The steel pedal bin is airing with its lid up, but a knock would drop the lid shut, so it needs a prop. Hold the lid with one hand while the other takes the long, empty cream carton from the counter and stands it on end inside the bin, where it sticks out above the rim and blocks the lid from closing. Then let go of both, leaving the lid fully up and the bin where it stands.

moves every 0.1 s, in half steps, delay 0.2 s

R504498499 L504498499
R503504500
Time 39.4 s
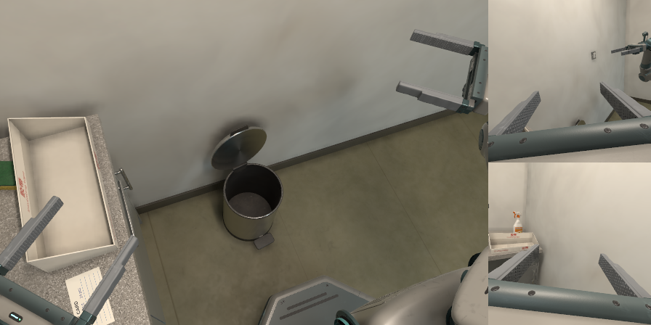C563 R592649386407507536536495593128e689718381 L453647297542507590591501458128e459692177

R500512503501500499496 L501498499500500500494
R494530508502498496500 L501498499501498501500
R489550515502496493492 L501498499500496503494
R483576523502494490500 L503498500501494504500
R481598530502494487493 L503496500501494504492
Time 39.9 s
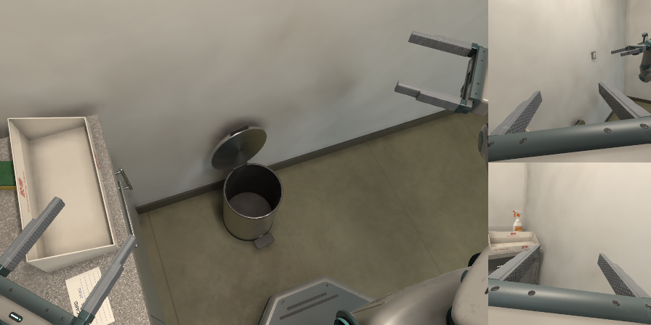C563 R592651386407508536536494593124e689720381 L453647297542507590591501458122e459692177

R477620537504494486500 L503496500502492506500
R472632541504494483493 L500496500502490506490
R469642544504492483500 L500498500502488509500
R468642545502492482491 L499498499502488509490
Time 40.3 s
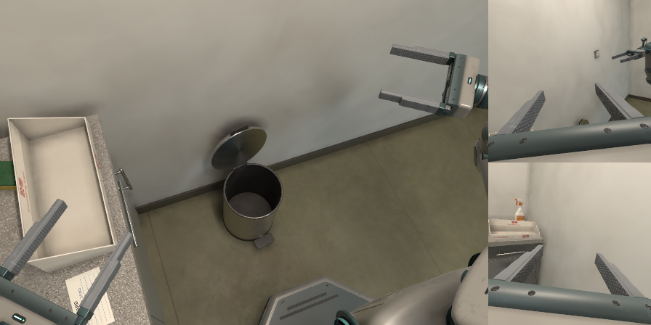C563 R588666391407514533532490594111e691731375 L453647297538507592592504461108e460692175

R468644545504492483500 L499498501504486510500
R468644545504492483491 L499496501504484510489
R469644544505492482500 L499496501505482512500
R470644545505494482491e489546464 L497498500504482513488
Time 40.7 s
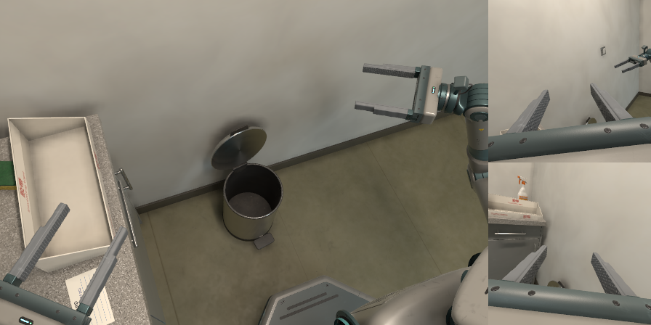C563 R582691399407523528526485596095e692744366 L453647298531508595594509468088e462693173

R469642546505494482500e483540469 L497498500504480513500
R467642548504494483492e479538473 L496496501505478514490
R468642548504494483500 L497496500505478514500
R469642546505494482492 L497496500505478514490
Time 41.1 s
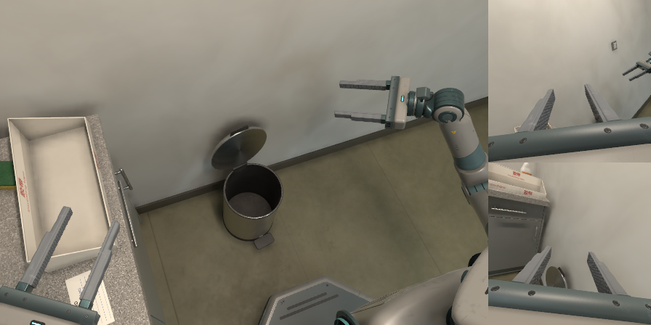C563 R576716407408531525519480596077e691753359 L452647298520507598596516479065e465692170

R466642546507494483500 L497496500505478514500
R467640548507494483493 L494496500505478514492
R465640548507494483500 L497496500505480514500
R465640548507494483495 L497496500505480512493
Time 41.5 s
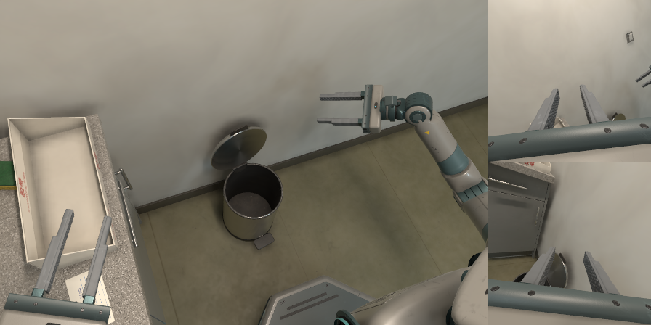C563 R570741416411540522513476596061e687757356 L450647298506506600597525493045e470690165

R462640547507494483500e443518502 L499498499505482512500e524476479
R462638547505496485497 L499496499504484510496
R459638547505496485500 L499496499504486510500
R458636549507496483500 L499496499502488509500
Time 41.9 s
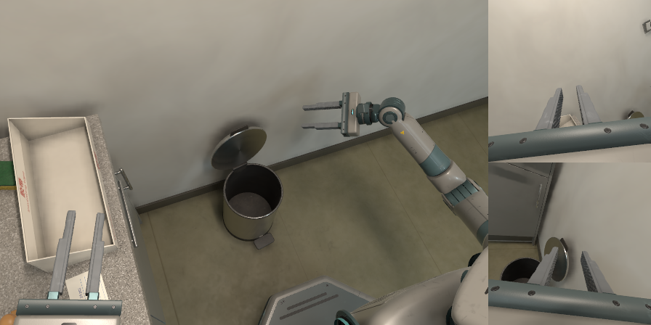C563 R562769425415548519505471595046e677761356 L449646299492502600594533506026e476685160

R455630546507496483500 L500496497504490507500
R452622543505496485500 L501496499502492506500e524456484
R453604537505498488500 L501496499501492504500
R454584530505498490500 L501496499501494504500e525448486
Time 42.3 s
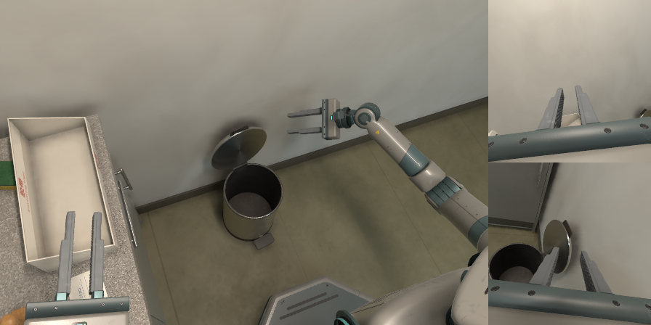C563 R556790433418555519500468595046e667762357 L449646299486501599592537513026e479681157

R465558521505500490500
R474538513 L503498497503498503500e516468494
R485518508 L501498499501498501500e510474496
R491506502501500499500
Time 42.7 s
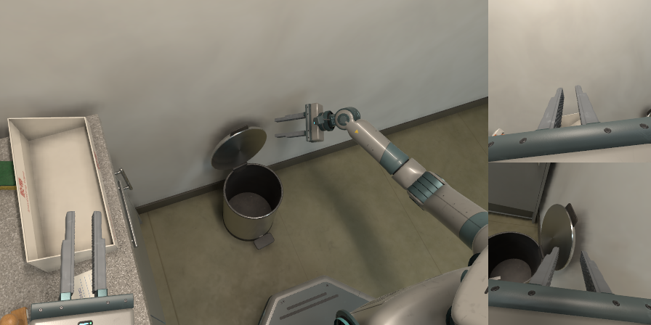C563 R547806438421559518496466594046e654760360 L448646299482500598590539517026e483673155

hold
hold
R501498499
hold
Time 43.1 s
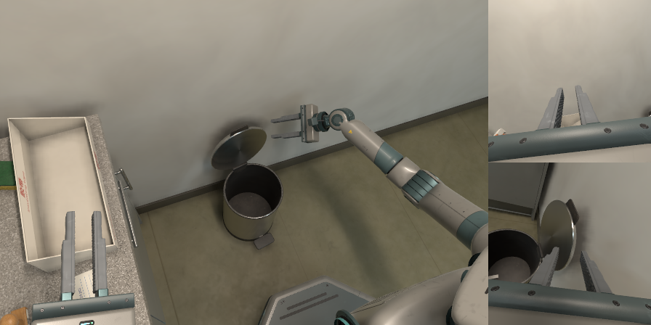C563 R545809439423561519495465593046e651760361 L448646299481499598590540518026e484670154

hold
L503496497
R504496499 L506494498
L507494496
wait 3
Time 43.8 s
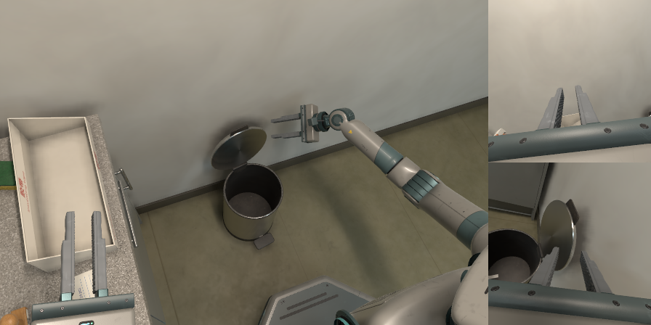C563 R545809439423561519495465593046e651760361 L448646299481499598590540518026e485670154

L501498499
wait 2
L501496499500500503500
L501494499500500508500
L500494500501498513500
L497492500500498518500
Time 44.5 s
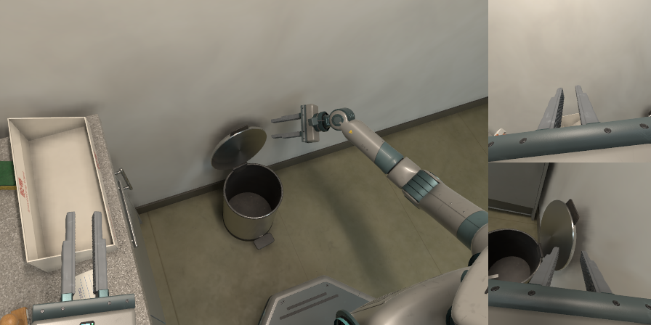C563 R546809439423561519495465593046e651760361 L449646298481499598590540518026e485670154

L497490500502496523500
L497486500501498528500
L497486500502496533500e493508504
L497482500502496538500e490514504
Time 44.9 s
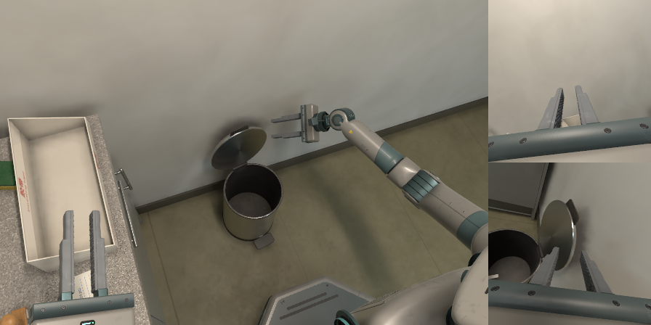C563 R546809439423561519495465593046e651760361 L448645299480496598584550519026e484670154

L496482501502496541500
L499480501502496547500
L500478503503496551500
L503476503501494555500
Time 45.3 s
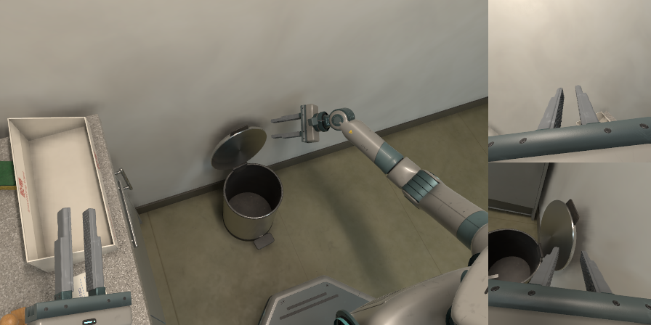C563 R545809439423561519495465593046e651760361 L447642299479492597573565521026e483672155

L507476502502494560500
L511474503502494565500
L517476504502494568500
L521476505503494572500
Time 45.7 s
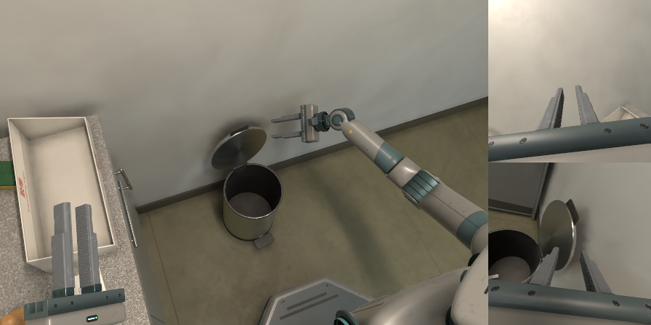C563 R545809439423561519495465593046e651760361 L446639300480484597548585524026e481673156

L527478506503494575500
L532480506503494578500e485510510
L539482505502494581500e487510509
L546488507504494585500e484514512
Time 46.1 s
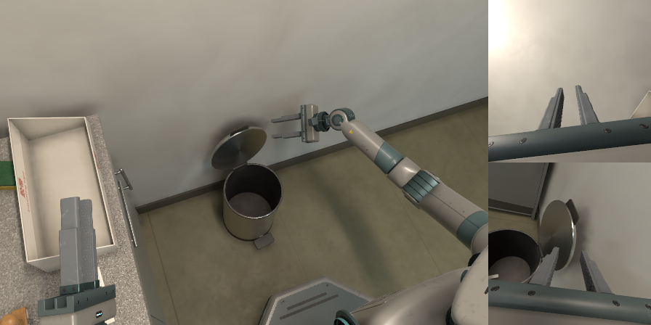C563 R546809439423561519495465593046e651760361 L449635301486475596508596526026e479676157

L551494509503496588500e481516514
L555500510503496591500
L559508512503496591500
L562516512503496594500e482510513
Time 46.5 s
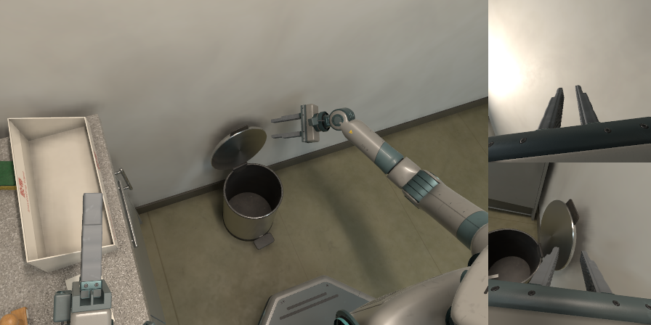C563 R546809439423561519495465593046e651760361 L456633302496468595459587527026e477678159

L566524511504498595500e481514514
L564534512504500598500e479512516
L564544512504500598500e479512516
L562556512503500599500e481510514
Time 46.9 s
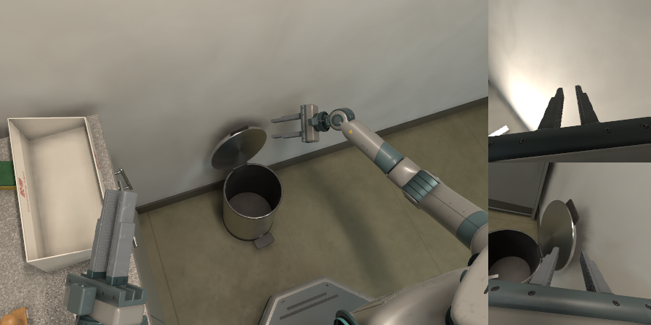C563 R546809439423561519495465593046e651760361 L467636305514469594415545528026e473681162

Re499500501 L559564512503502599500e482510516
Re499498501 L553572512504504601500e481510517
L546578513504506601500e479510519
L538586512503506599500e482508516
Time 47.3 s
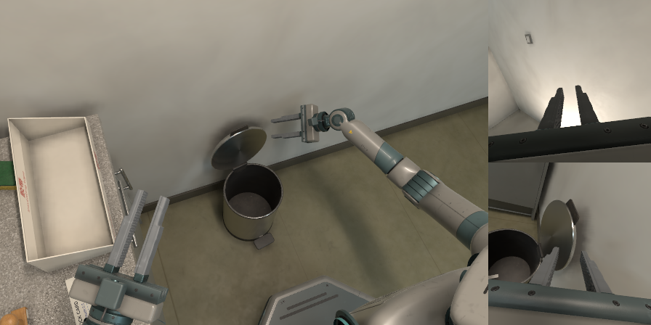C563 R546809439423561519495465593046e651760361 L476645307528478593404496528026e471683163

L529592512501506598500e482510516
L519594510501508598500e482508516
L509598508500508596500e483506517
L498598507499510595500e482504519
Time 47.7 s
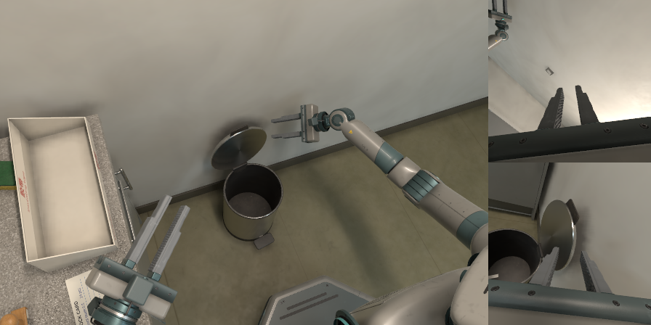C563 R546809439423561519495465593046e651760361 L483659309539496592424442530026e468685166

L490598506497510593500e484504515
L478594506496510592500e482506519
L469590504496510589500e485504516
L462584502495510588500e485502519
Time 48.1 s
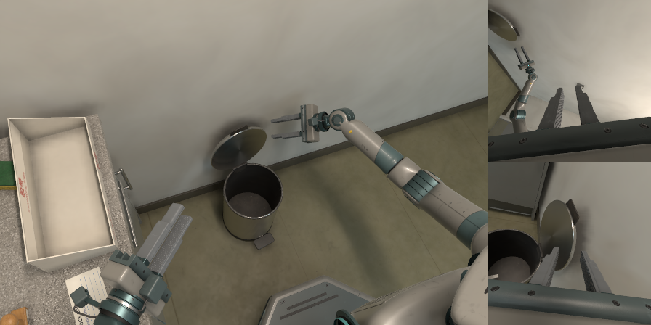C563 R545809439423561519495465593046e651760361 L483677311540519590469411533026e465687169

L453578502494510583500e485502519
L449572500491510580500e483504520
L443564500491510577500e485506516
L439556498490510573500e485504519
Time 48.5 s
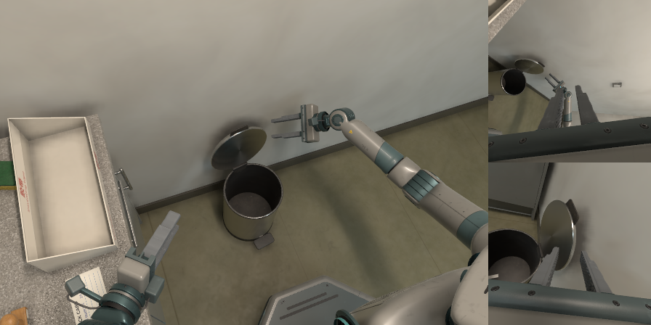C563 R546809439423561519495465593046e651760361 L475694312528542586526410535026e462688172

L436550498490510570500e486502518
L435542496489508566500e486502518
L437534495489506563500e489502512
L438528494490506557500e491504511
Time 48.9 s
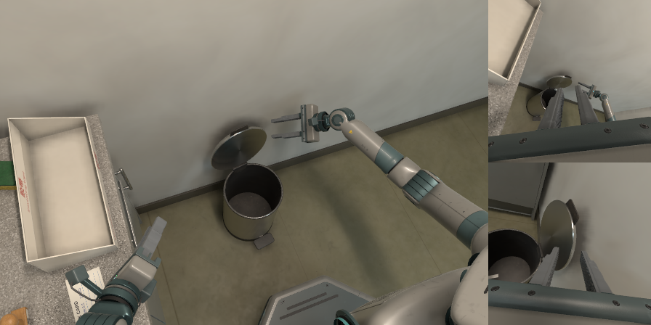C563 R546809439423561519495465593046e651760361 L466703312514554583560428536026e461689174

L441520494490506555500e491500514
L442514495490504549500e489500515
L448510496489504545500e490500509
L452506494491502541500e491502514
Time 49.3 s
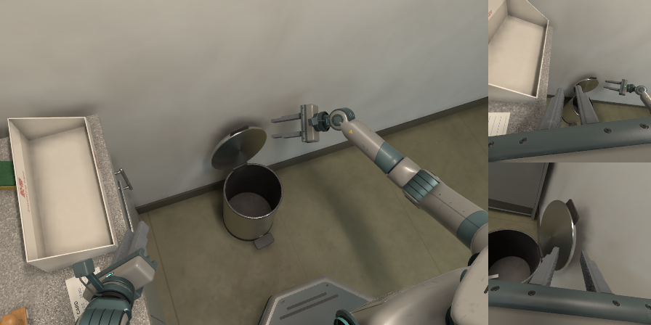C563 R546809439423561519495465593046e651760361 L455709311497561579582456536026e459690176

L458502495491502538500e491504511
L461500495492502534500
L466498495493502528500
L472498496495502521500
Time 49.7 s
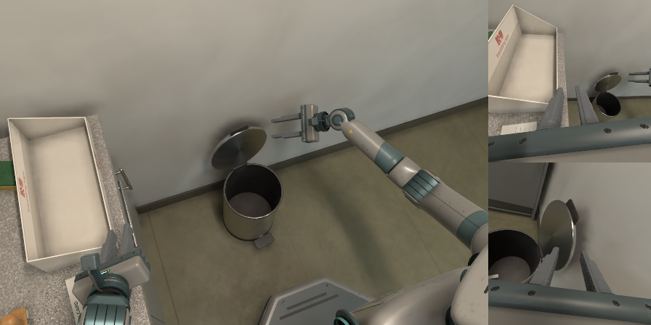C563 R545809439423561519495465593046e651760361 L446711310483563576591481536026e458690177

L480498496496500517500
L486496496496500514500
L492496497
L496496498
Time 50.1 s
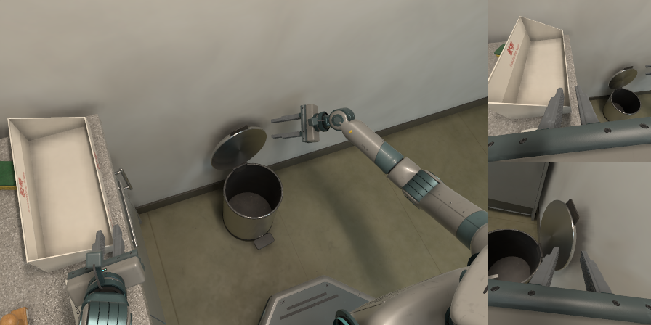C563 R546809439423561519495465593046e651760361 L440711310475563574593496536026e458690178

hold
hold
hold
R496502501 L504502504
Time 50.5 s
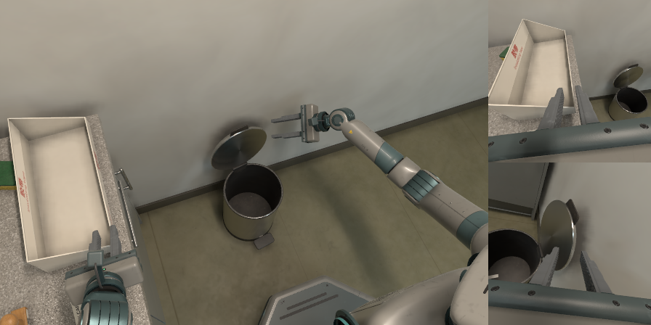C563 R546809439423561519495465593046e651760361 L438711310472563573593500536026e457689178

R490508504500500500497 L504510510501500501497
R477518507 L500522521e488502519
R467526511500502500497e443490502 L497534530500500503497e480500526
R457534514 L494544538e475496535
R452538516500502500497 L491552541499500501497
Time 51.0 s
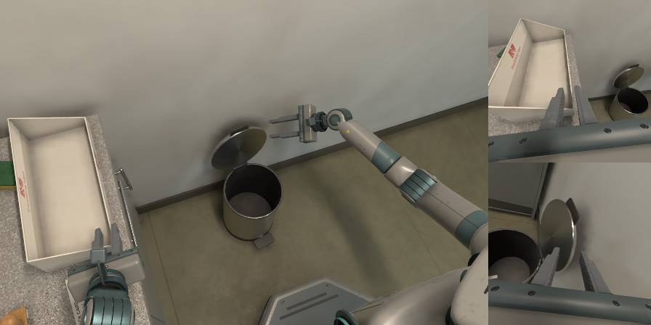C563 R543811440423561519495465594040e649759361 L438713312472562573593500536020e457689179

R457534512500500500500 L491546538
R463524509500500500497 L491536529500500500497
R474520504 L496526520
R481512503 L498516513
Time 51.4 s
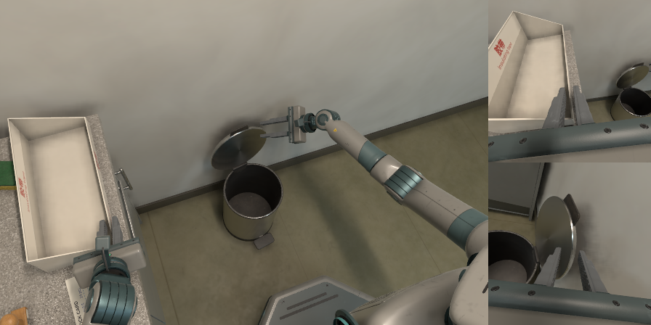C563 R535817443423560519496465594034e637757362 L436722319472563573593501536014e452688185

L501508507
hold
R500498500
R501498499500500500497 L501498499500500500497
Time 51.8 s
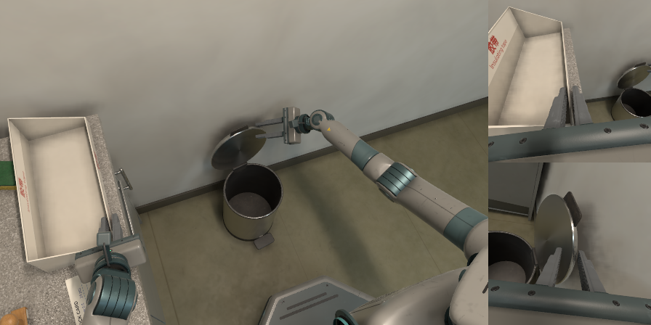C563 R532820443423561519496465594034e630754363 L436725322472562573593501536014e451688188

hold
R501496499500500500497 L501498499500500500497
hold
R501496499500500500497 L503496497500500500497
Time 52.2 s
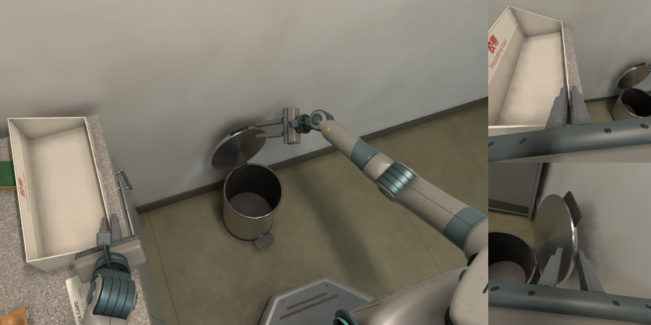C563 R532820443423561519496465594028e630754363 L436725322472563573593500536005e451688188

hold
R501498499500500500497
hold
R503498497500500500497
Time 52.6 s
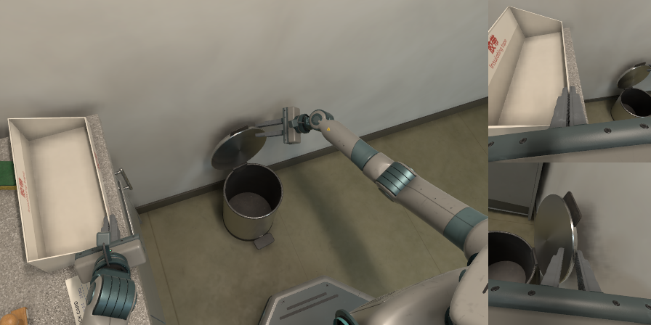C563 R532820443423561519496465594022e630754363 L436725321472563573593500536002e451688188

L503498500501500501507
L503496500
R501498499 L503490500
L501482499
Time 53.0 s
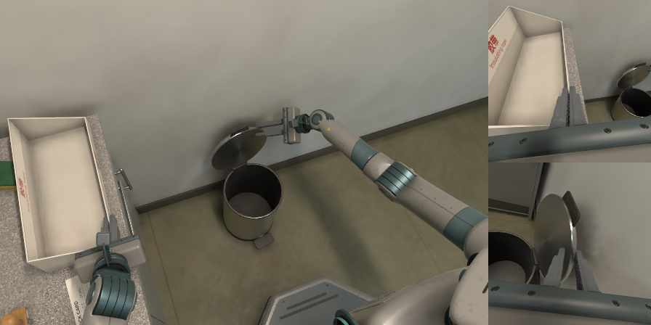C563 R532820443423561519495465594021e630754363 L436725322472562573593500536003e451688188

L501468499500500500500
L501452499
L503434500
L503424500
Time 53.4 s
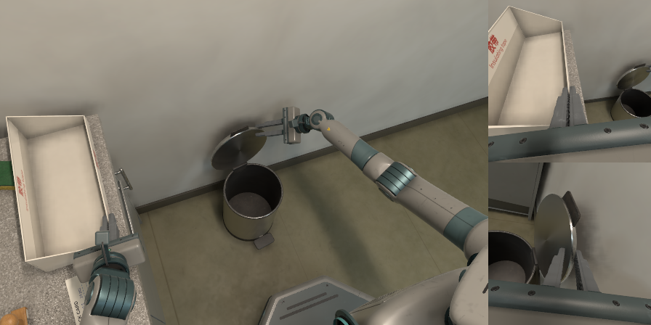C563 R532820443423561519495465594021e630754363 L436722321472562573593500536003e451688188

L503424500
L501434499
L501452499
L501468499
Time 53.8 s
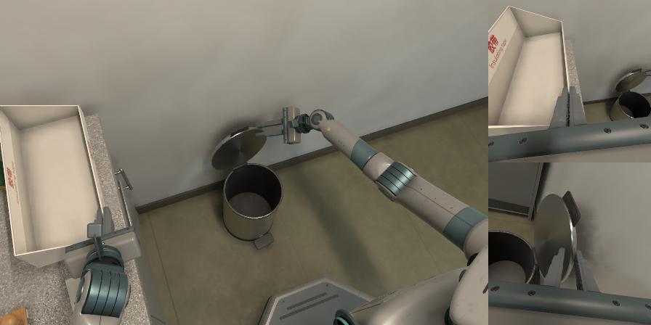C563 R532820443423561519495465594021e630754363 L436710322472563573593500536003e450687189

L503482500
hold
hold
hold
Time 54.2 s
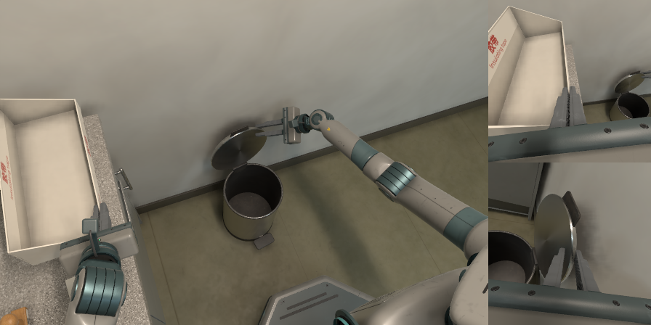C563 R532820443423561519495465594021e630754363 L436705322472563573593500536003e449686191

L506496498498502504500
L509496495497508508500e500508506
L516498494494516514500e500506503
L522500494489524518500
L529504493484532527500
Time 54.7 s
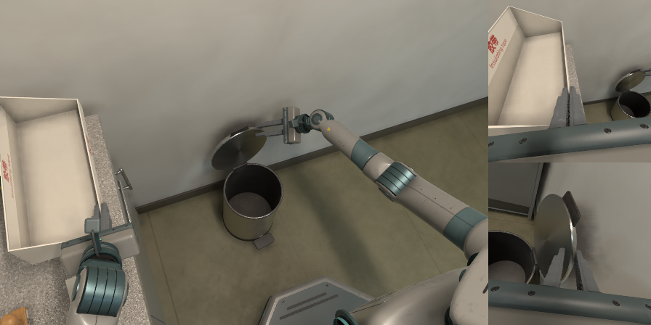C563 R532820443423561519495465594021e630754363 L436705321472563573594503533003e449686191

L537506494481542533500
L544512498478548538500
L545516503478552541500
L548524511478554544500
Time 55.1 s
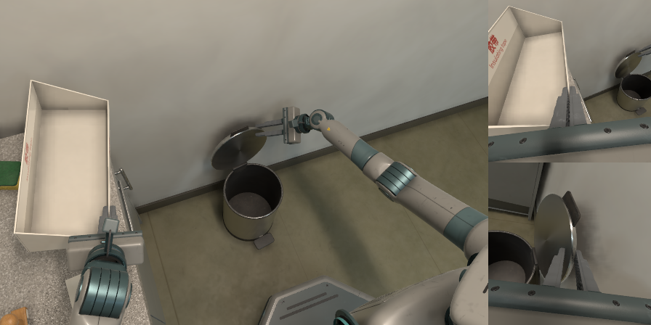C563 R532820443423561519495465594021e630753363 L442707320478566572597524508003e449686191

L549530518479556546500
L550536526479556546500
L549542531480556544500
L552548540482556546500
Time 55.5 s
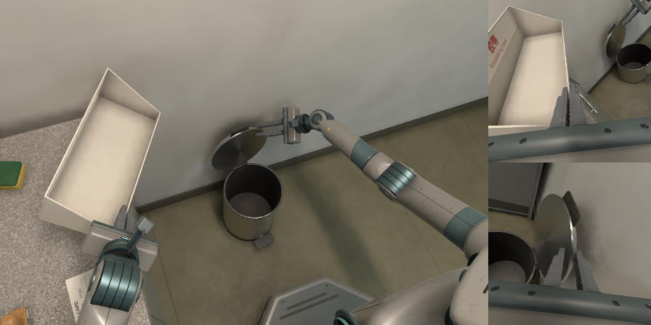C563 R532820443423561519495465594021e630753363 L449711323482570569587545477003e447684194

L554554546482556546500
L555560556483554547500
L557566561482554546500
L560574570483554547500
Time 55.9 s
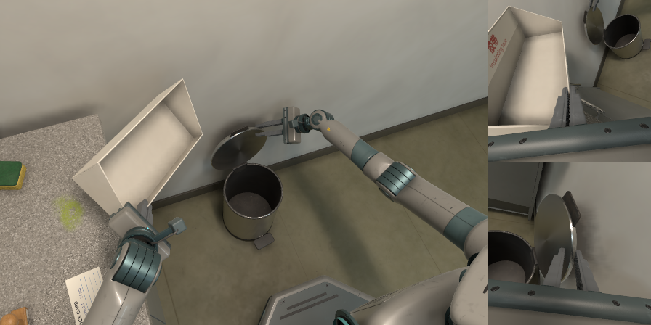C563 R532820443423561519495465594021e630753363 L457720330486573567559561446003e443682203

L562580576483554547500e468498633
Re494498500 L565586584484554549500e473500653
L567592590483552547500
L570596593483550547500
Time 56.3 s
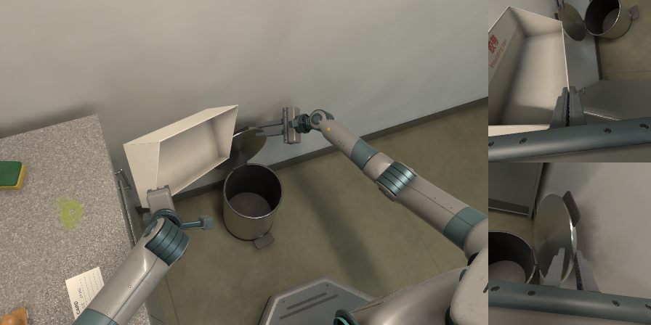C563 R532820443423561519495465594021e629753363 L467733342486576563519565426003e437681222

L571596595483546547500
L572596596483542544500
L572594596483538544500e537532692
Re493496501 L575592596482534543500e553530691
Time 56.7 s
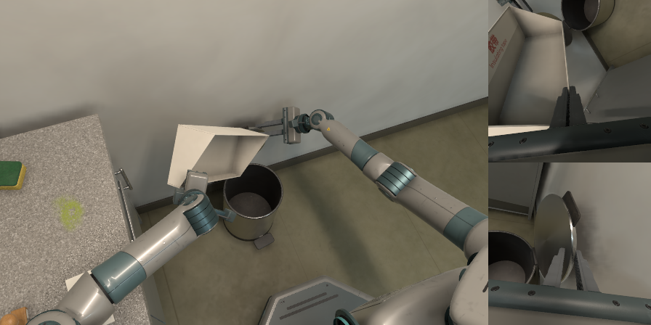C563 R532820443423561519495465594021e630754363 L479750359482578560479556420003e435683252

L578592594481532541500
L580594590479530540500
L581590588478528538500
L582584583478524538500
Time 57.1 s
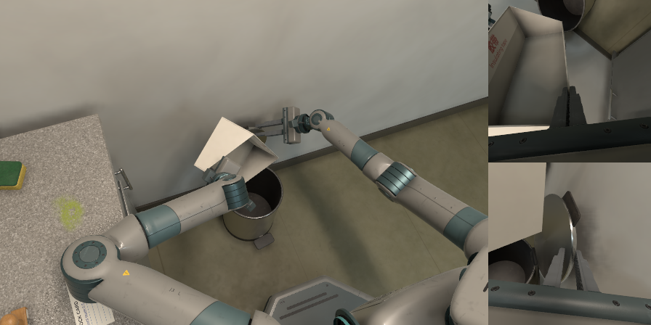C563 R532820443423561519495465594021e630754363 L493769377472579554447535423003e447691293

L581578575478520536500
L574564562480516531500
L562552549483512523500
L545534532488508516500
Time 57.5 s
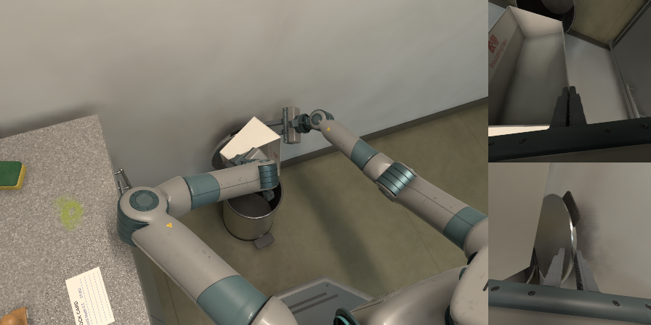C563 R532820443423561519495465594021e630754363 L507784391461579548432510427003e466697319

L529522520492504509500
L514508509497502505500
hold
hold
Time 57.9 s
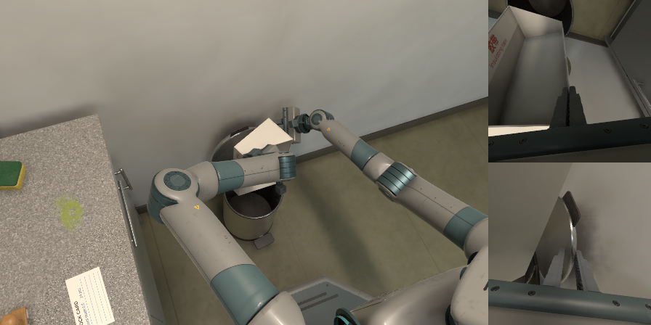C563 R532820443423561519495465594021e630754363 L513789396456578544429500429003e476700327

hold
L501498499
L501498499500500500500
L500500500
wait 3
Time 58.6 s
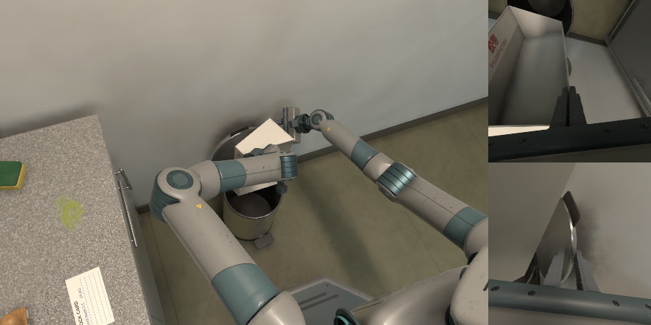C563 R532820443423561519495465594021e630754363 L513789396456578544429500430003e476700327

L500506497
L499516499
L499534499
L500552500501498501500
L501570499
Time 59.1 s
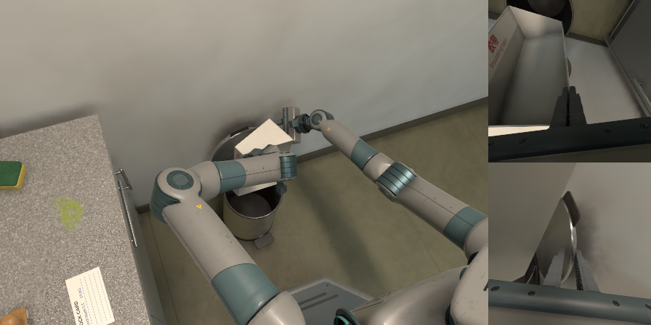C563 R532820443423561519495465594021e630754363 L513790396456578544429500430003e476701327

L501582499
L501598499
L500610497
L500622497
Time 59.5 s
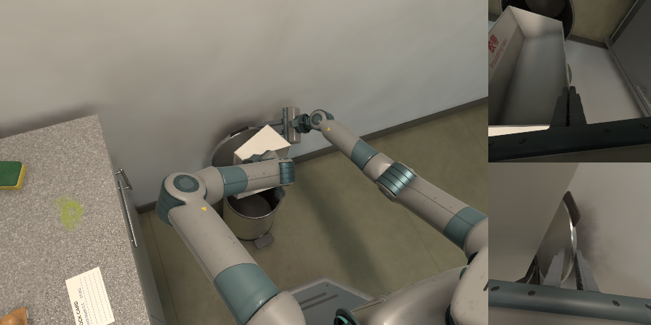C563 R532820443423561519495465594021e630754363 L512801396455578544430500429003e479708327

L501626499
L501630499
L501630499
L501630499
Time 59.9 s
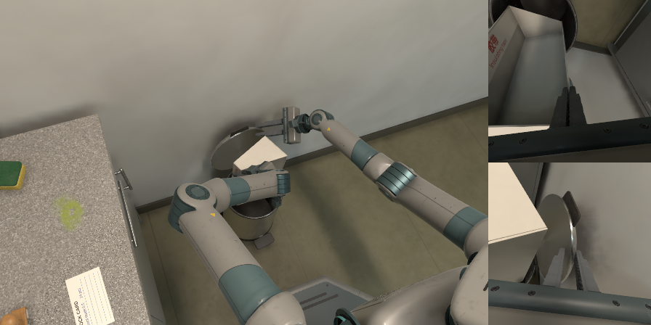C563 R532820443423561519495465594021e630754363 L512825396455578544430499429003e487725326

L501630499
L501630499
L503628497
L503616497
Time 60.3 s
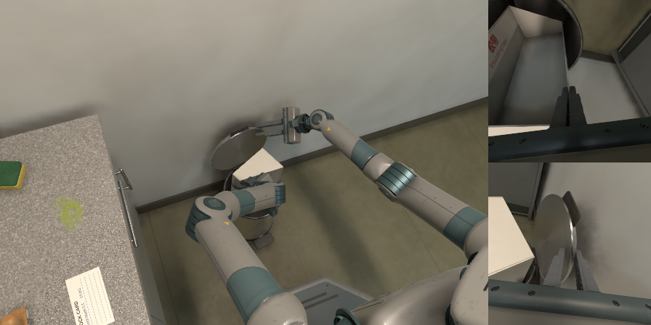C563 R532820443423561519495465594021e630754363 L512845396455578544430499429003e495736324

L501602499
L501580499
L500564500
L500546500
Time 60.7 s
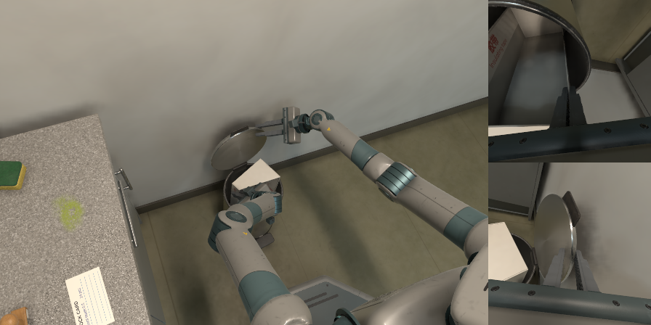C563 R532820443423561519495465594021e630754363 L512866396455578544430499429003e509750320

L499536499
L501526499
L500518497
L503510497
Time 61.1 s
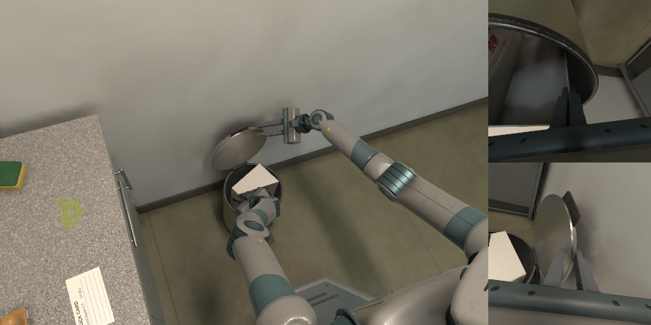C563 R532820443423561519495465594021e630754363 L512877396455578544430500429003e523759317

hold
L500500497
hold
hold
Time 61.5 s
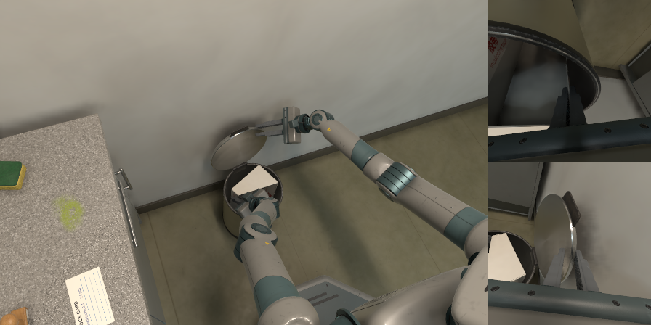C563 R532820443423561519495465594021e629754363 L512879396455578544430500429003e525760316

L500498497
hold
hold
hold
L500496497
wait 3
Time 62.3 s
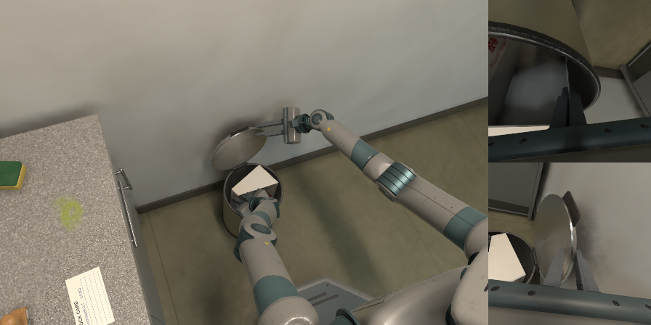C563 R532820443423561519495465594021e629754363 L512879396455578544430500429003e525760316

R501498499500502500512 L500496500500500500512
hold
hold
hold
R502494496 L500496497
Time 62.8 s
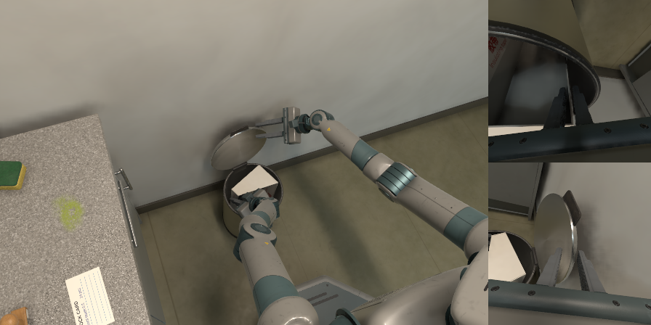C563 R532820443423561519496465594033e630754363 L512879396455578544430500429015e525760316

R506492495 L503494495
R513486494 L506488489
R525476492 L515474484
R536466489500500500514 L521458476
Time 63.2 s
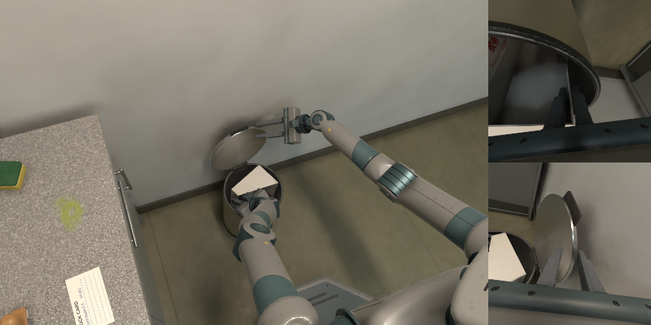C563 R532820443423561519496465594033e630754363 L513879396455578544430500429015e524759317

R552452486 L532440469
R562438482501498501518 L536424462500500500540
R573424480 L541408458500500500540
R575416479 L542400457500500500531
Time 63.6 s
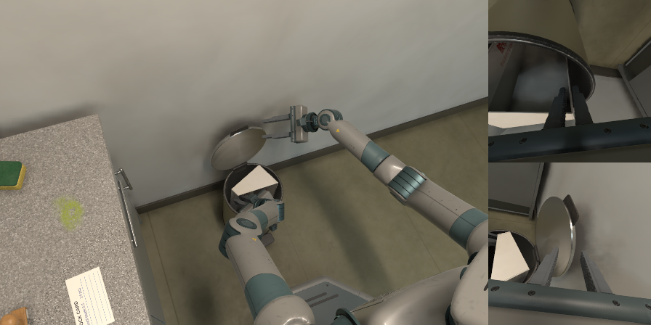C563 R539814442423561520496465594059e640758362 L517871392455578544429500429016e515755318

R569414481 L539400460
R559418482e568496501 L533406465
R546428486e549494501 L526418472
R536440489 L520434480
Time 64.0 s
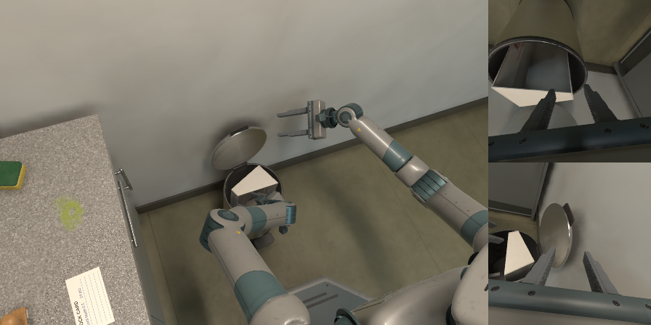C563 R551800439423561520496464593060e657760361 L524855385456578544429500429060e502746321

R523458493 L512454487
R514472495 L509470492
hold
hold
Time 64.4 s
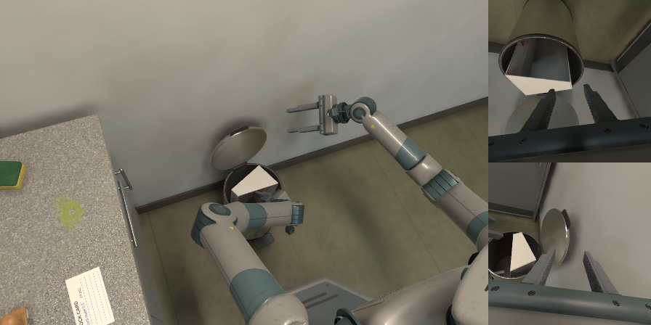C563 R557791437423560519496464593060e666759361 L527844382456578544429500429060e497740323

L500498497
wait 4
R497496497
L499498499
hold
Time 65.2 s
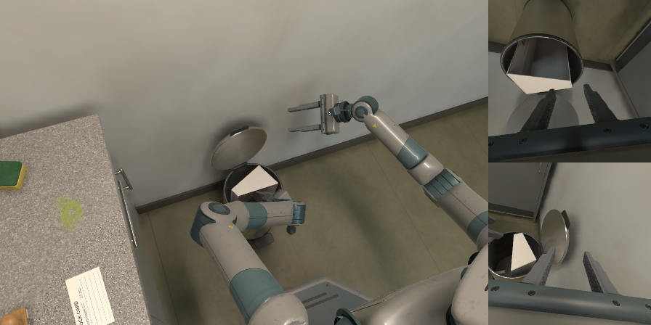C563 R558790437423560519496465593060e667758361 L528843381455578544429500429060e496739323

hold
hold
R499498499
hold
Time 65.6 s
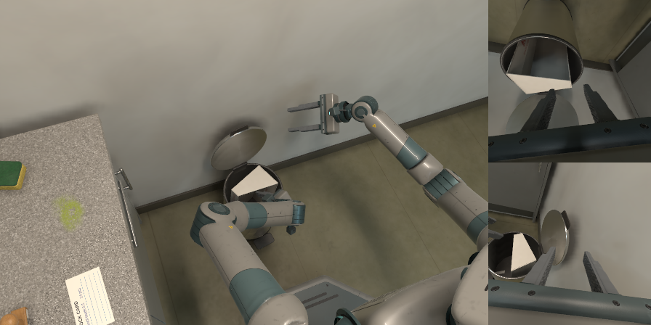C563 R558789437423560519495465593060e667758361 L527843381455578544429500429060e496739323

hold
hold
hold
hold
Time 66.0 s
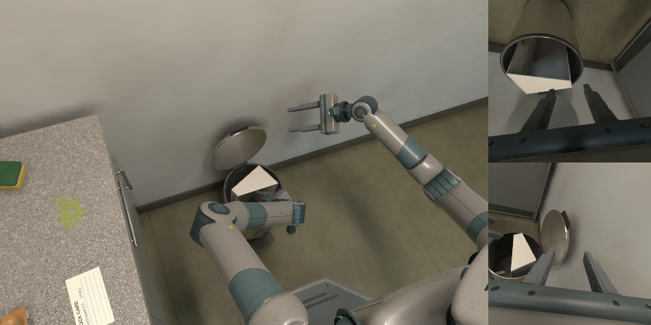C563 R558790437423560519495465593060e666758361 L527843381455578544429500429060e496739323

done
